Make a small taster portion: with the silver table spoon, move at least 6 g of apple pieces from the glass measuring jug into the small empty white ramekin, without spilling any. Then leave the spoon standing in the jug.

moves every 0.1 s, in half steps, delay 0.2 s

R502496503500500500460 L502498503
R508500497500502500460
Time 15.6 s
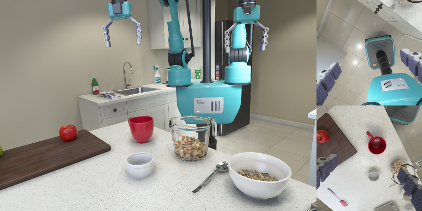C513 R462487472500600500599500488116e516420565 L582500460500600500401500511116e613417561

R514506489500502500460
R528518473498506501500
R542530457498510501460 L503496501
R559542439497514502460
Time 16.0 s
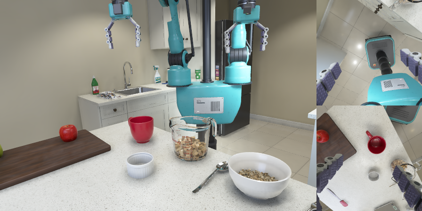C513 R463488471500600500599500487091e516420564 L582500460500600500401500511116e613417561

R571550425497516502461
R578556418496518500500
R580558414496518500500
R580558414496520500500
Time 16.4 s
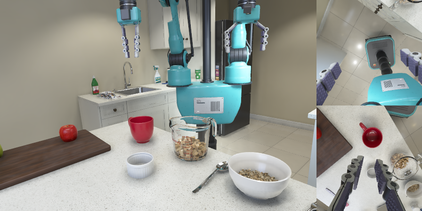C513 R473495460499600499598501479024e517421560 L582500460500600500401500511116e613417561

R581558415496520500500
R580558417496520500500
R580560417494518502500
R579558415495518503500
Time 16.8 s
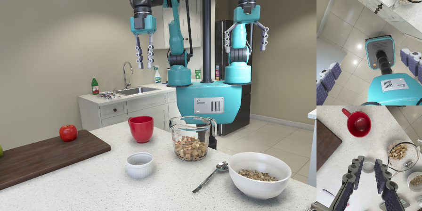C513 R486506445498600497595501468024e517424550 L582500460500600500401500511116e613417561

R580560414495518503500
R580558414496520500500
R580560414496520500500
R579558415496520500500
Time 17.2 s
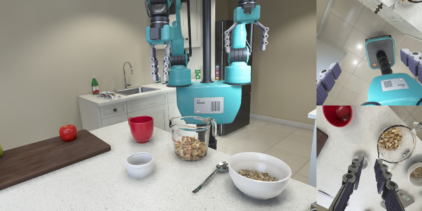C513 R500517430495600495590502457024e520430538 L582500460500600500401500511116e613417561

R579558415496518500500
R579558415494518502500
R577560416494518502500
R576562419494518502500
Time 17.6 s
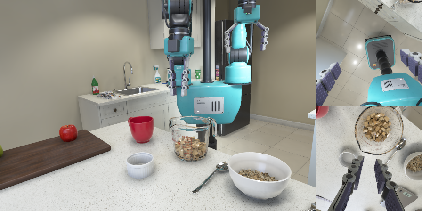C513 R513528415494600494585502447024e523440525 L582500460500600500401500511116e613417561

R572566424496518500500
R563574434496518500500 L499498503
R550584447496516500500
R536596460496516500500
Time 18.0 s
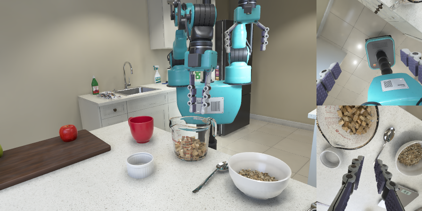C513 R527539401492599492578501438024e529454513 L582500460500600500401500511116e613417561

R525606472496514500500
R519606481497512502500
R515600486497510502500
R511580491498508501500
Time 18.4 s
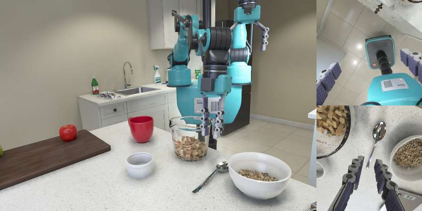C513 R533557394491599491572500431024e532468504 L582500460500600500401500511116e613417561

R506556494497506499500
R503530498
R501512502500502500500
hold
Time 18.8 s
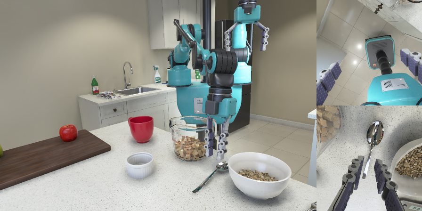C513 R535571391490599490569500428024e534478500 L582501460500600500401500511116e613417561

hold
hold
hold
hold
R499494503
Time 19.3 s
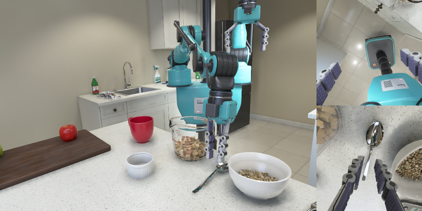C513 R535572391490599491569500427024e534480500 L582501460500600500401500511116e613417561

R499492503
hold
hold
hold
R499514503
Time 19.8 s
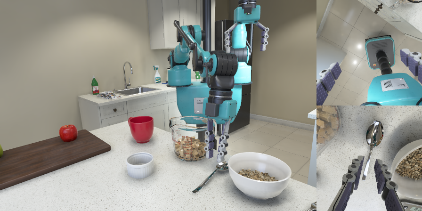C513 R535571391490599491569500427024e534479500 L582500460500600500401500511116e613417561

R498532501
R497552499
R497556499
R498548501
R499532503
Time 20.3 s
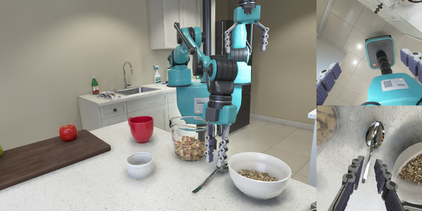C513 R535576391490599491569500427025e534482499 L582500460500600500401500511116e613417561

R499516503
hold
hold
hold
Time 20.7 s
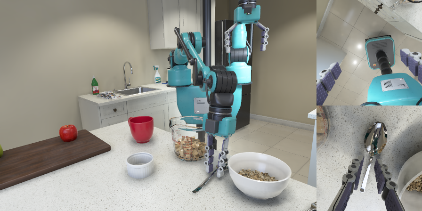C513 R535583391490599491569500427024e534487498 L582500460500600500401500511116e613417561

R499496503500500500475
hold
hold
hold
hold
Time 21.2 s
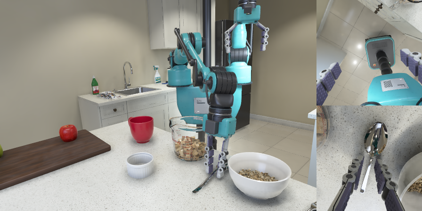C513 R535584391490599491569500427021e534488498 L582501460500600500401500511116e613417561

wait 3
R496486500498506497500
R491474501496514493500
R484458501491526489500
R478448502489532486500
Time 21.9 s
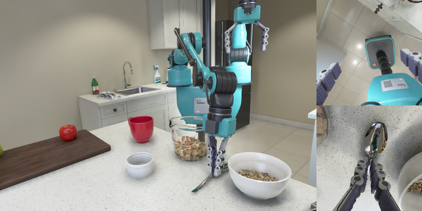C513 R535583391490599491568500427005e534487498 L582501460500600500401500511116e613417561

R475442502488538481500
R472442501490540480500
R472446501489540479500
R472452501489540479500
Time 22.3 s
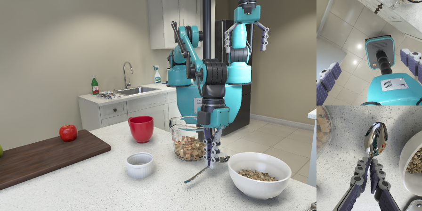C513 R531576391495599486554491416005e531479500 L582500460500600500401500511116e613417561

R472462501492540479500
R472470501493540478500
R472476501493540478500
R472476501492540477500
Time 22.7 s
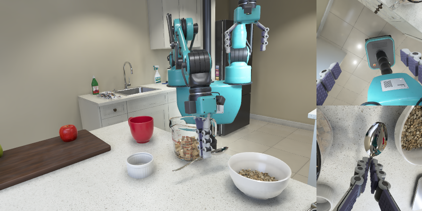C513 R527568390504598481531480407005e526470503 L582501460500600500401500511116e613417561

R472476501494540475500
R471476502497538476500
R472476501498538475500
R472476501498538475500
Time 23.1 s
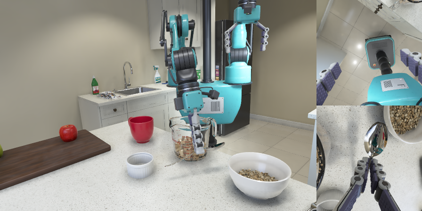C513 R522565390512596475505475403005e522466505 L582501460500600500401500511116e613417561

R475474502497538473500
R473476503497538473500
R472482501499538472500
R472490501502538473500
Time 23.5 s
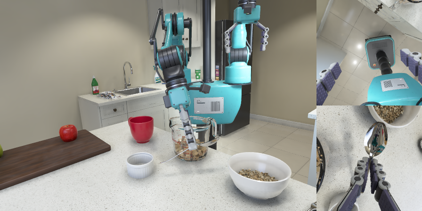C513 R517561390520593471479475406005e518464507 L582501460500600500401500511116e613417561

R472500501502536473500
R472506501503536472500
R472512501503536472500
R474516500505534471500
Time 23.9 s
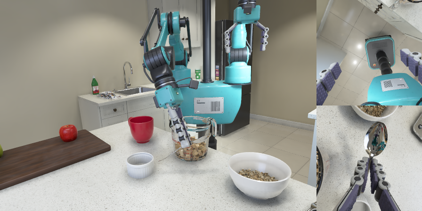C513 R512559390528590466454481413005e513463508 L582500460500600500401500511116e613417561

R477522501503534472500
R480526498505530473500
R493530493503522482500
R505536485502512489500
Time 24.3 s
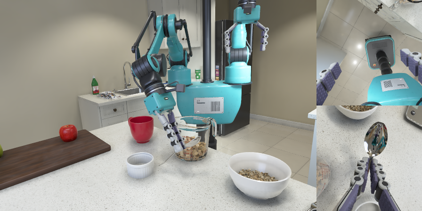C513 R508563389535585461435493424005e509466507 L582500460500600500401500511116e613417561

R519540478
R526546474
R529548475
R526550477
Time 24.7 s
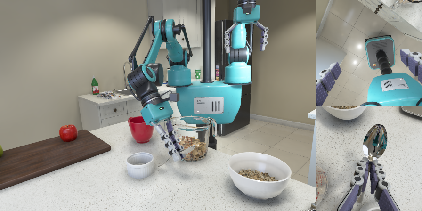C513 R507569387539583459427500431005e507472505 L582500460500600500401500511116e613417561

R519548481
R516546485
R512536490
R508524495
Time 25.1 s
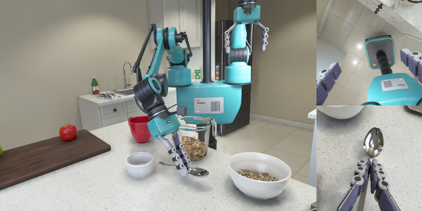C513 R512578382539583459427500431005e509481501 L582500460500600500401500511116e613417561

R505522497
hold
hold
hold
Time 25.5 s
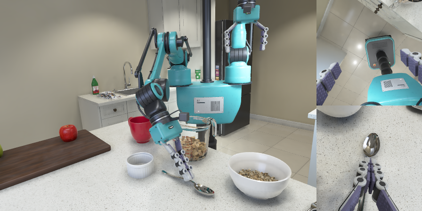C513 R513581382539582458427500432000e509485500 L582500461500600500401500511116e613417561

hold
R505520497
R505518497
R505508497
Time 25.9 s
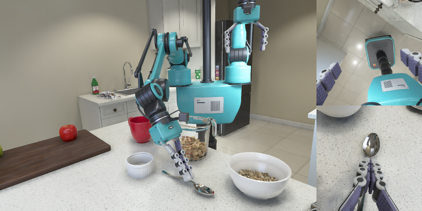C513 R513581382539582458427500432000e509486500 L582500461500600500401500511116e613417560

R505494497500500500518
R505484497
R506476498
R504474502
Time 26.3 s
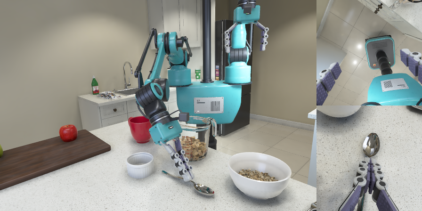C513 R513581381539582459427500432000e509485500 L582500460500600500401500511116e613418560

R502476506
hold
hold
hold
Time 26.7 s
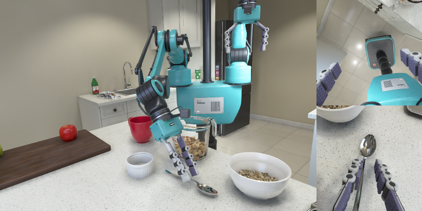C513 R514578381539582459427500432024e509482501 L582500460500600500401500511116e613417561

hold
hold
hold
hold
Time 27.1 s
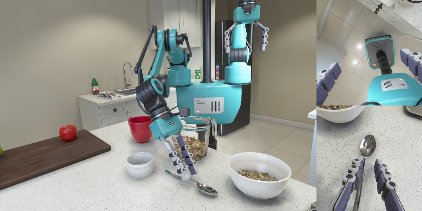C513 R513577381539582459427500432024e509482501 L582500460500600500401500511116e613417561

hold
R503496501
hold
R504496502
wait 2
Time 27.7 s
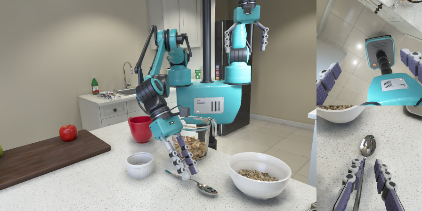C513 R513577381539582459427500432024e509482501 L582500460500600500401500511116e613417561

hold
R503506505501500502500
R507516507502498503500
R508526509505498504500
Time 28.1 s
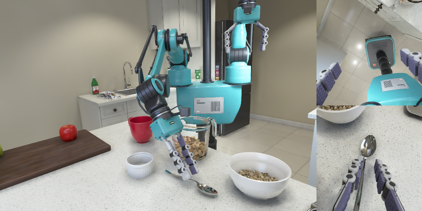C513 R514577381539582459427500432024e509482501 L582500460500600500401500511116e613417561

R508530509
R504524507
R503518505
hold
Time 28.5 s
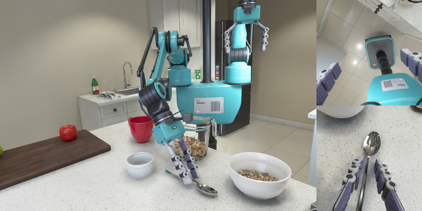C513 R515582382538584461428500431024e510484500 L582500460500600500401500511116e613417561

hold
hold
R501496502501500502476
hold
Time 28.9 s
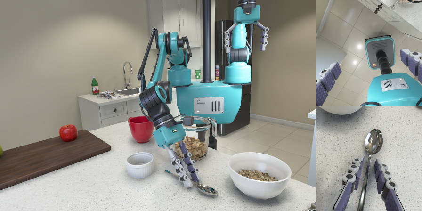C513 R515584382538584461428500431024e510486500 L582500460500600500401500511116e613417561

hold
hold
hold
hold
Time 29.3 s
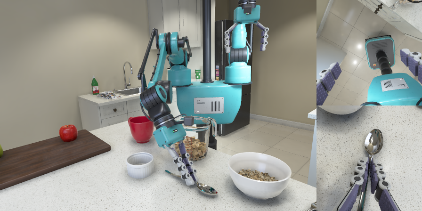C513 R515584382537584461428500431005e510486500 L582500460500600500401500511116e613417561

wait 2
R501482502502498503500
R499464503506496506500
R498432508513492513500
R497408518519488519500
R495386534522484524500
R492378548526480526500
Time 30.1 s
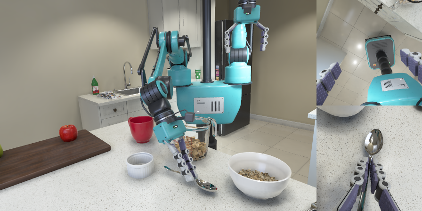C513 R515580382535587465429500429005e511483500 L582501460500600500401500511116e613417561

R489374557527480528500
R487374562530480528500
R488376564530480528500
R489382569530480528500
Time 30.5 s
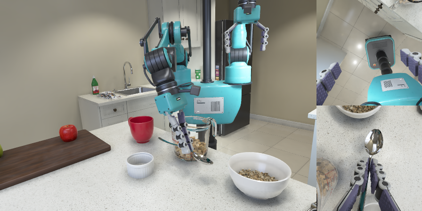C513 R513560389524595481437501422005e515473503 L582500460500600500401500511116e613417561

R489398576530478528500
R490416585530478528500
R490444596531478530500
R488466605531478530500
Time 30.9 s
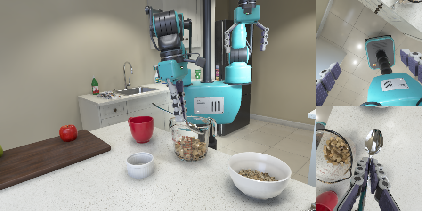C513 R511540400509600500446505416005e518464506 L582501460500600500401500511116e613417561

R490484608531480530500
R491490602529482527500
R495494581523486521500
R496496557517488515500
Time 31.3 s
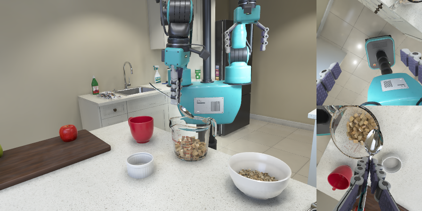C513 R509533417490598517456511411005e523454512 L582500460500600500401500511116e613417561

R499498532
R500498514
hold
hold
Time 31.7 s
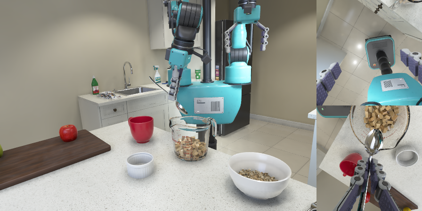C513 R508532428478594526461516409005e525449516 L582500460500600500401500511116e613417561

hold
hold
hold
R499500503
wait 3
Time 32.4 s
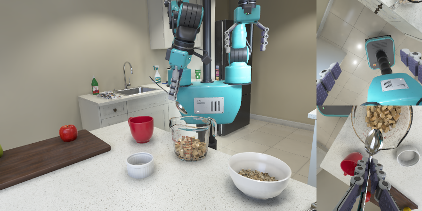C513 R508532428478594527462517409005e526449516 L582500460500600500401500511116e613417561

R503512501502500506500
R506530501503500512500
R511560498506500520500
R514582496507500526500
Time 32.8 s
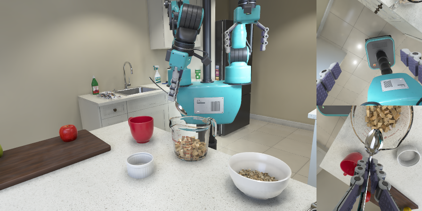C513 R508534428477593527461516409005e526449516 L582500460500600500401500511116e613417561

R517596497508500528500
R519598497507500529500
R518586498505500523500
R519574497502500515500
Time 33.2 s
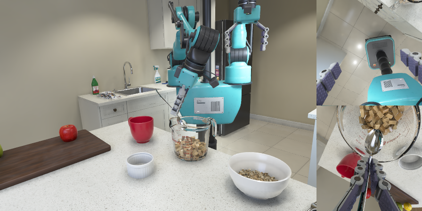C513 R510548428463588531459514410005e530457510 L582501460500600500401500511116e613417561

R519558497
R521546496499500498500
R524534497498500489500
R526524496495500482500
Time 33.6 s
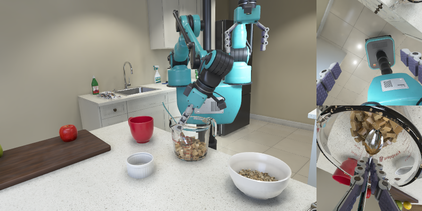C513 R513561427455583532458512410005e534468504 L582500460500600500401500511116e613417561

R526516496494500475500
R523508495493500474500
R519498497493500471500
R513486499491500468500
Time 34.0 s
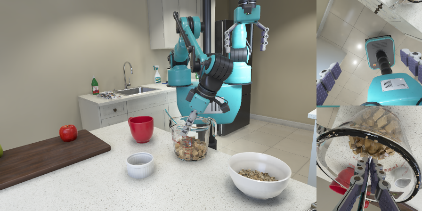C513 R518566426463588530459514410006e534470503 L582500460500600500401500511116e613417561

R504476502490500466500
R498466504490500461500
R492462505489500460500
R489460505488500455500
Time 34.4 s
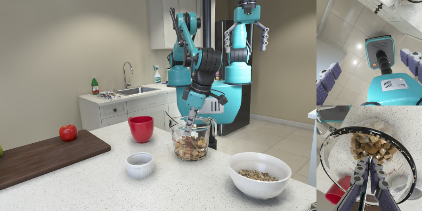C513 R519564425480594526462517409005e531465506 L582501460500600500401500511116e613417561

R485462507488500455500
R483464506487500454500
R479462508488500455500
R477460508488500455500
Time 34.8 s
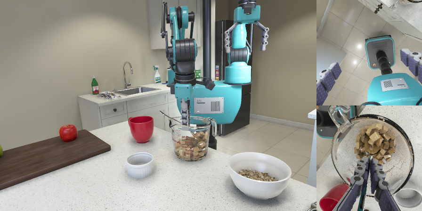C513 R518558426505598520467520408005e523457510 L582500460500600500401500511116e613417561

R472456508488500455500
R469456510487500454500
R467458511489500453500
R469464510488500455500
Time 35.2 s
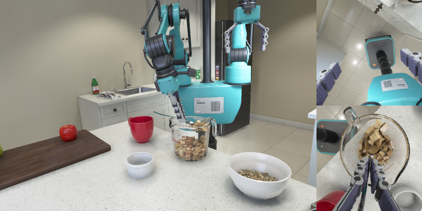C513 R514552427531594513473522406005e515453514 L582500460500600500401500511116e613417561

R477472508491500463500
R483480506492500472500
R492488505497500483500
R498492504
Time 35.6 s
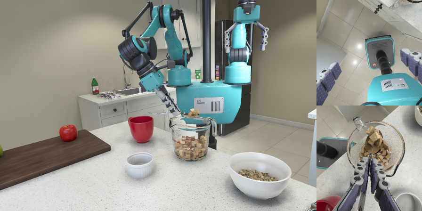C513 R508546428553584508478522405005e506453516 L582500460500600500401500511116e613417561

hold
hold
hold
hold
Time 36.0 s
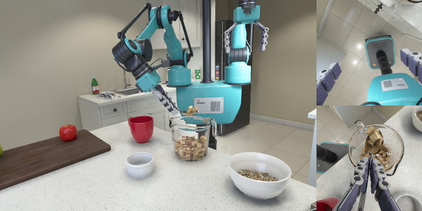C513 R507545428558581507479523405005e504454516 L582500460500600500401500511116e613417561

hold
R504496502
hold
hold
hold
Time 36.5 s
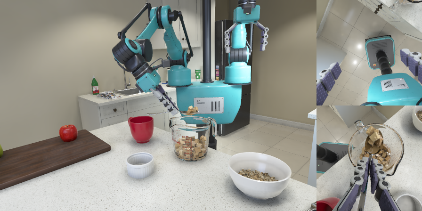C513 R508545428558581507479523405005e504454516 L582500460500600500401500511116e613417561

hold
R496498500500504500500
R486498497500506500500
R471496495500514500500
R454496491500518500500
R438496487500526500500
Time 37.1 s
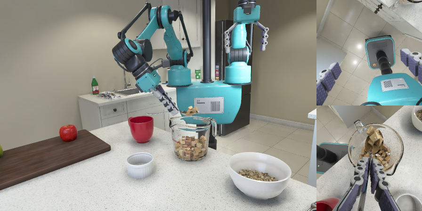C513 R507546428558581506478523405005e503454516 L582500460500600500401500511116e613417561

R424496484498532501500
R417498481498538501500
R416502482498540501500
R418512483500540500500
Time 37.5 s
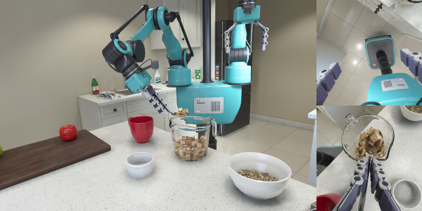C513 R497546425558581498465523409005e499455517 L582500460500600500401500511116e613417561

R423522483500540500500
R430538483501540502500
R438548485499540503500
R447558486499536503500
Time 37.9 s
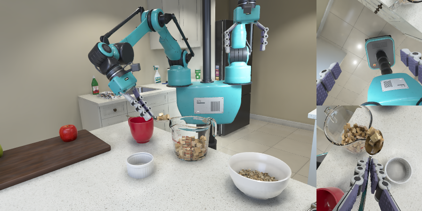C513 R483548422556581485445523420005e493457519 L582500460500600500401500511116e613417561

R453562489498532501500
R460564490498528501500
R466562491500524500500
R477554493501518502500
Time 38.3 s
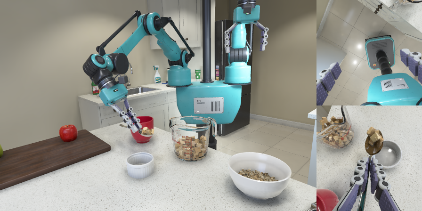C513 R473558419551582473429523434005e489461518 L582500460500600500401500511116e613417561

R483544496501512502500
R489530498499508503500
R493520500
R498508501500504500500
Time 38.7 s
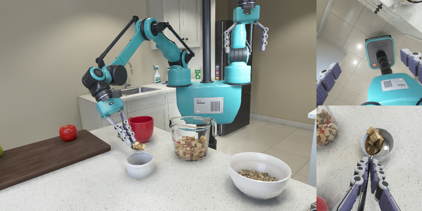C513 R467568417547582467421523443005e486467516 L582500460500600500401500511116e613417561

R501500502500502500500
hold
hold
hold
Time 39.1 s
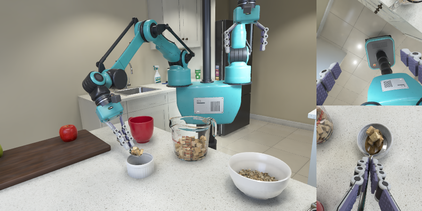C513 R466571417546582466420522445005e485469516 L582500460500600500401500511116e613417561

hold
hold
R501494502
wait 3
R504494502504500510500
R504490502509500518500
R507486500514500529500
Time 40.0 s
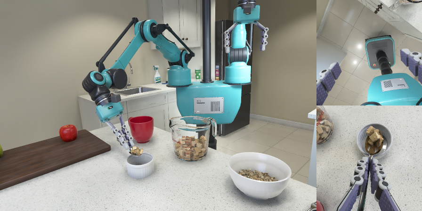C513 R466571417546582466420522445005e485469516 L582500460500600500401500511116e613417561

R507484500519500538500
R509484499519500542500
R509484499521500544500
R511484498521500544500
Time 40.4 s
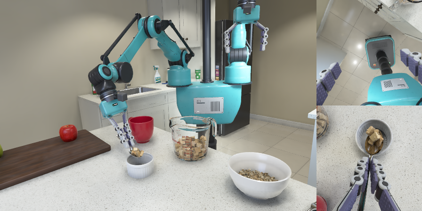C513 R467570417531591473417513446005e490464516 L582500460500600500401500511116e613417561

R511486498522500545500
R512484497520500547500
R514484496519500545500
R516484495521500544500
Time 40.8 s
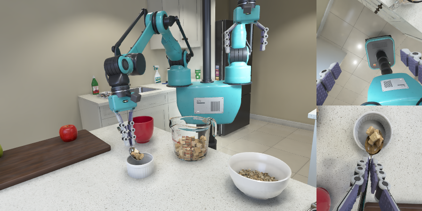C513 R468568416506599485415497447005e498460514 L582500460500600500401500511116e613417561

R517486494521500544500
R517486494522500545500
R520488494521500544500
R520488494521500544500
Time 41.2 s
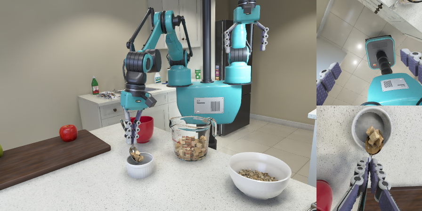C513 R470566415480598497418482446005e507461511 L582500460500600500401500511116e613417561

R520488494521500544500
R520490494522500545500
R522490493522500545500
R522492493521500544500
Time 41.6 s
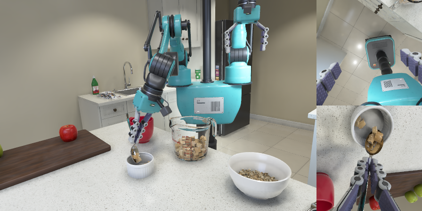C513 R473564414455589508425468442005e515466506 L582500460500600500401500511116e613417561

R521494492519500542500
R519496493518500536500
R516496495514500529500
R511496498509500518500
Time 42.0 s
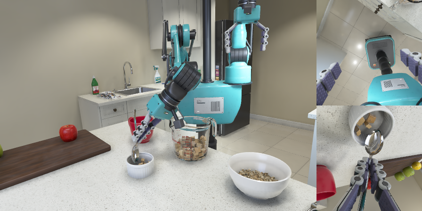C513 R477563412434573518435457438005e523478500 L582500460500600500401500511116e613417561

hold
hold
hold
hold
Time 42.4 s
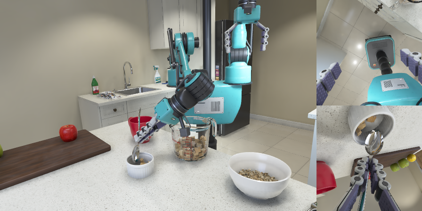C513 R479563411427565522440453435005e527487498 L582500460500600500401500511116e613417561

hold
R499498503
R498498504
hold
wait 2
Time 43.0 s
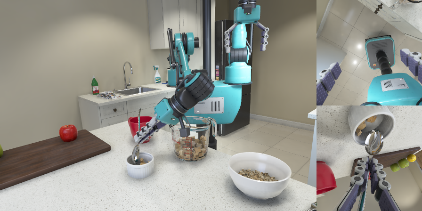C513 R478564411427565522440454435005e527487498 L582501460500600500401500511116e613417561

R498482501502498499500
R497466502502496496500
R497438502505494490500
R500416507507490481500
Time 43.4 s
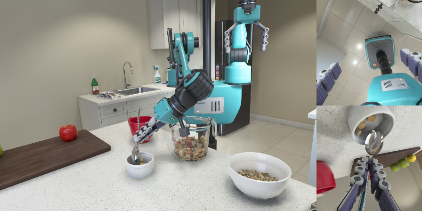C513 R478563411427565522440454435005e526487498 L582501460500600500401500511116e613417561

R510398512510486475500
R519392519511484469500
R531392523514482465500
R538396526514480463500
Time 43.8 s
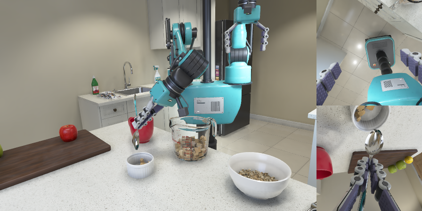C513 R479549412434572520439464429005e525476501 L582501460500600500401500511116e613417561

R544412529516478462500
R551428532516478462500
R563456536516480462500
R573480541516480462500
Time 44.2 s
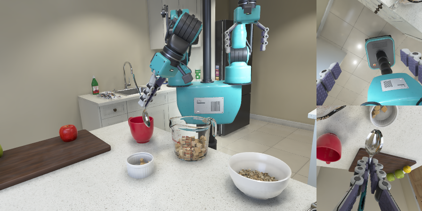C513 R485533416448583520443484420005e524461508 L582500460500600500401500511116e613417561

R583500545516480462500
R584510544515480464500
R577524539515482472500
R565540532514486481500
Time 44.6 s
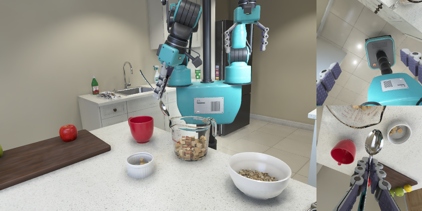C513 R498529423465591523452504412005e524453513 L582501460500600500401500511116e613417561

R548562519512492497500
R531582509510496512500
R522594501508498523500
R518598498508500528500
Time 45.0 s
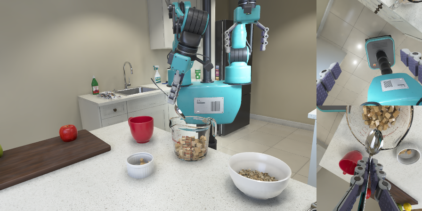C513 R508537428471592528460515410005e527451514 L582500460500600500401500511116e613417561

R516588499506500525500
R516576499505500518500
R516560499502500511500
R515546498
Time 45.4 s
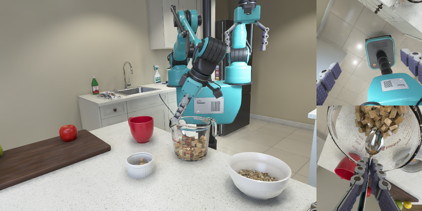C513 R511554427458585532458513410005e532462507 L582501460500600500401500511116e613417561

R512530500
R509518499
R506508501
hold
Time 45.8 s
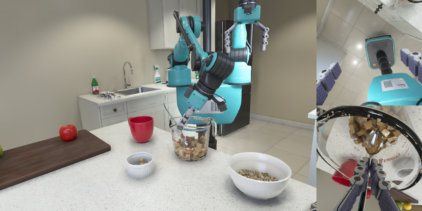C513 R514562427455583532458512410005e534469504 L582500460500600500401500511116e613417561

hold
hold
hold
hold
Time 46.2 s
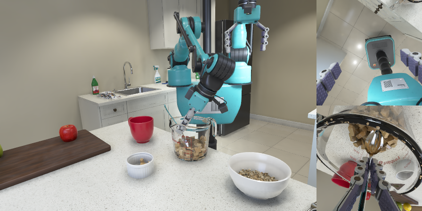C513 R514563427455583532458512410005e535470503 L582500460500600500401500511116e613417561

hold
hold
hold
hold
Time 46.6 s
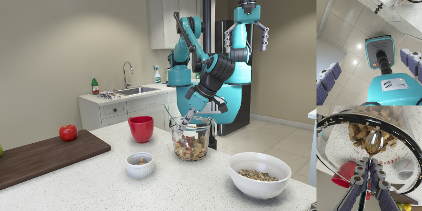C513 R514563427455583532458512410005e535470503 L582500460500600500401500511116e613417561

hold
hold
hold
hold
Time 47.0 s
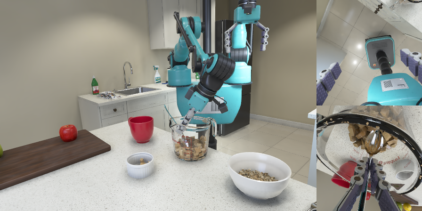C513 R514563427455584532458512410005e535470503 L582500460500600500401500511116e613417561

hold
hold
hold
hold
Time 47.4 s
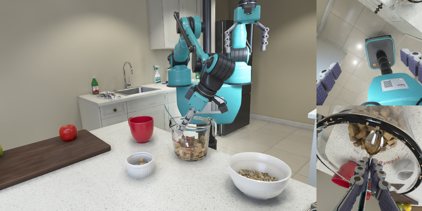C513 R514563427455583532458512410005e535470503 L582500460500600500401500511116e613417561

hold
hold
hold
hold
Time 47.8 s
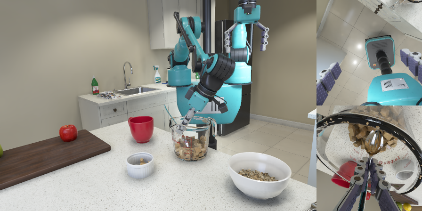C513 R514563427455583532458512410005e535470503 L582500460500600500401500511116e613417561

hold
hold
hold
hold
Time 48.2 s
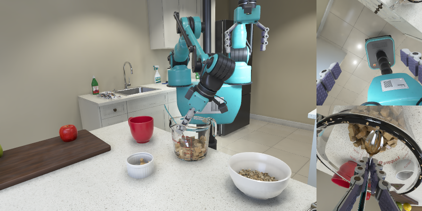C513 R514563427455583532458512410005e535470503 L582500460500600500401500511116e613417561

hold
hold
hold
hold
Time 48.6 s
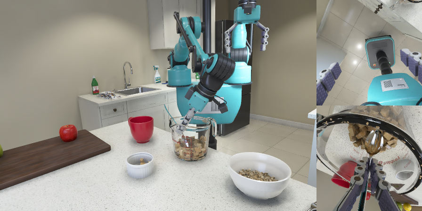C513 R514563427455583532458512410005e535470503 L582500460500600500401500511116e613417561

hold
hold
hold
hold
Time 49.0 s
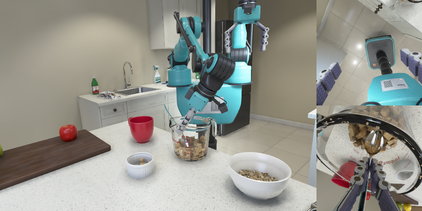C513 R514563427455583532458512410005e535470503 L582500460500600500401500511116e613417561

hold
hold
hold
hold
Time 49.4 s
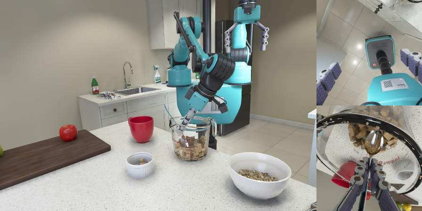C513 R514563427455583532458512410005e535470503 L582500460500600500401500511116e613417561

hold
hold
hold
hold
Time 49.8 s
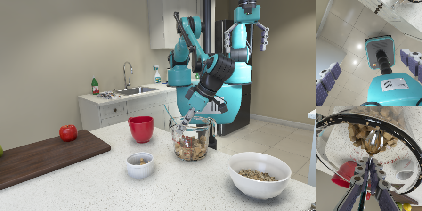C513 R514563427455583532458512410005e535470503 L582500460500600500401500511116e613417561

hold
hold
hold
hold
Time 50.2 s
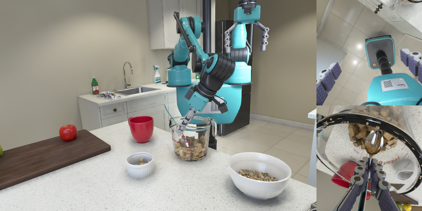C513 R514563427455583532458512410005e535470503 L582500460500600500401500511116e613417561

R499498503501500502518
R501496502
R503490498
R508478495500500500500
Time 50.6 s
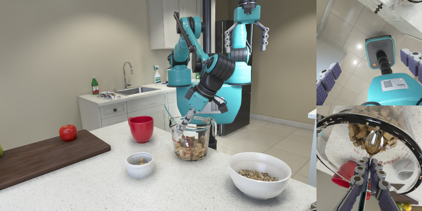C513 R514563427455583532458512410005e535470503 L582500460500600500401500511116e613417561

R517460489499500498500
R525442487498500497500
R525420487496498493500
R519404488493496488500
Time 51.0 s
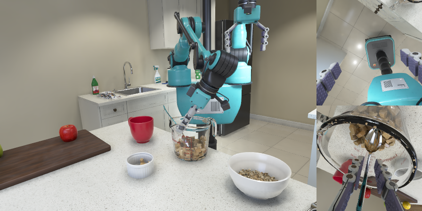C513 R516559425455583532458512410024e535470503 L582501460500600500401500511116e613417561

R510388494489494483500
R505378497486494478540
R501372502485492476540
R501370502484492475540
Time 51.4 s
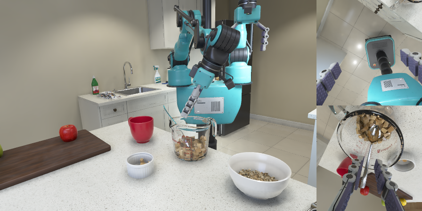C513 R519543423461588528461512409024e535463507 L582501460500600500401500511116e613417561

R501374502485492476540
R501382502485494476540
R501404502488494481540
R501430502491496486537
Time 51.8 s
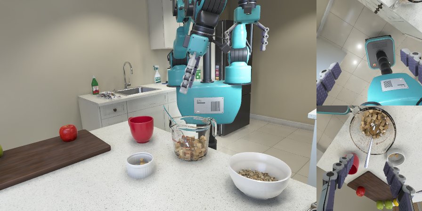C513 R520521422473595518466509406070e532449516 L582500460500600500401500511116e613417561

R499460503
hold
hold
hold
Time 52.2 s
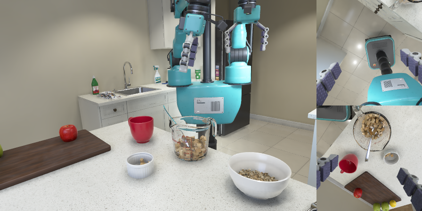C513 R520510422480597513469507405116e530443521 L582500460500600500401500511116e613417561

hold
hold
hold
hold
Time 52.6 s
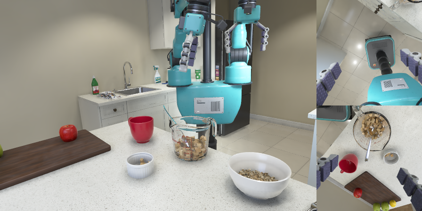C513 R520510422480597513469507405116e530443521 L582500460500600500401500511116e613417561

hold
hold
hold
hold
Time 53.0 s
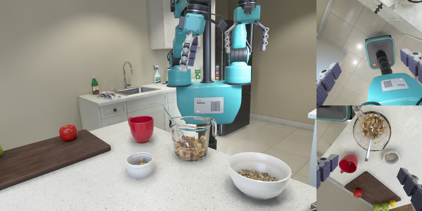C513 R520510422480597513469507405116e530443521 L582500460500600500401500511116e613417561

done
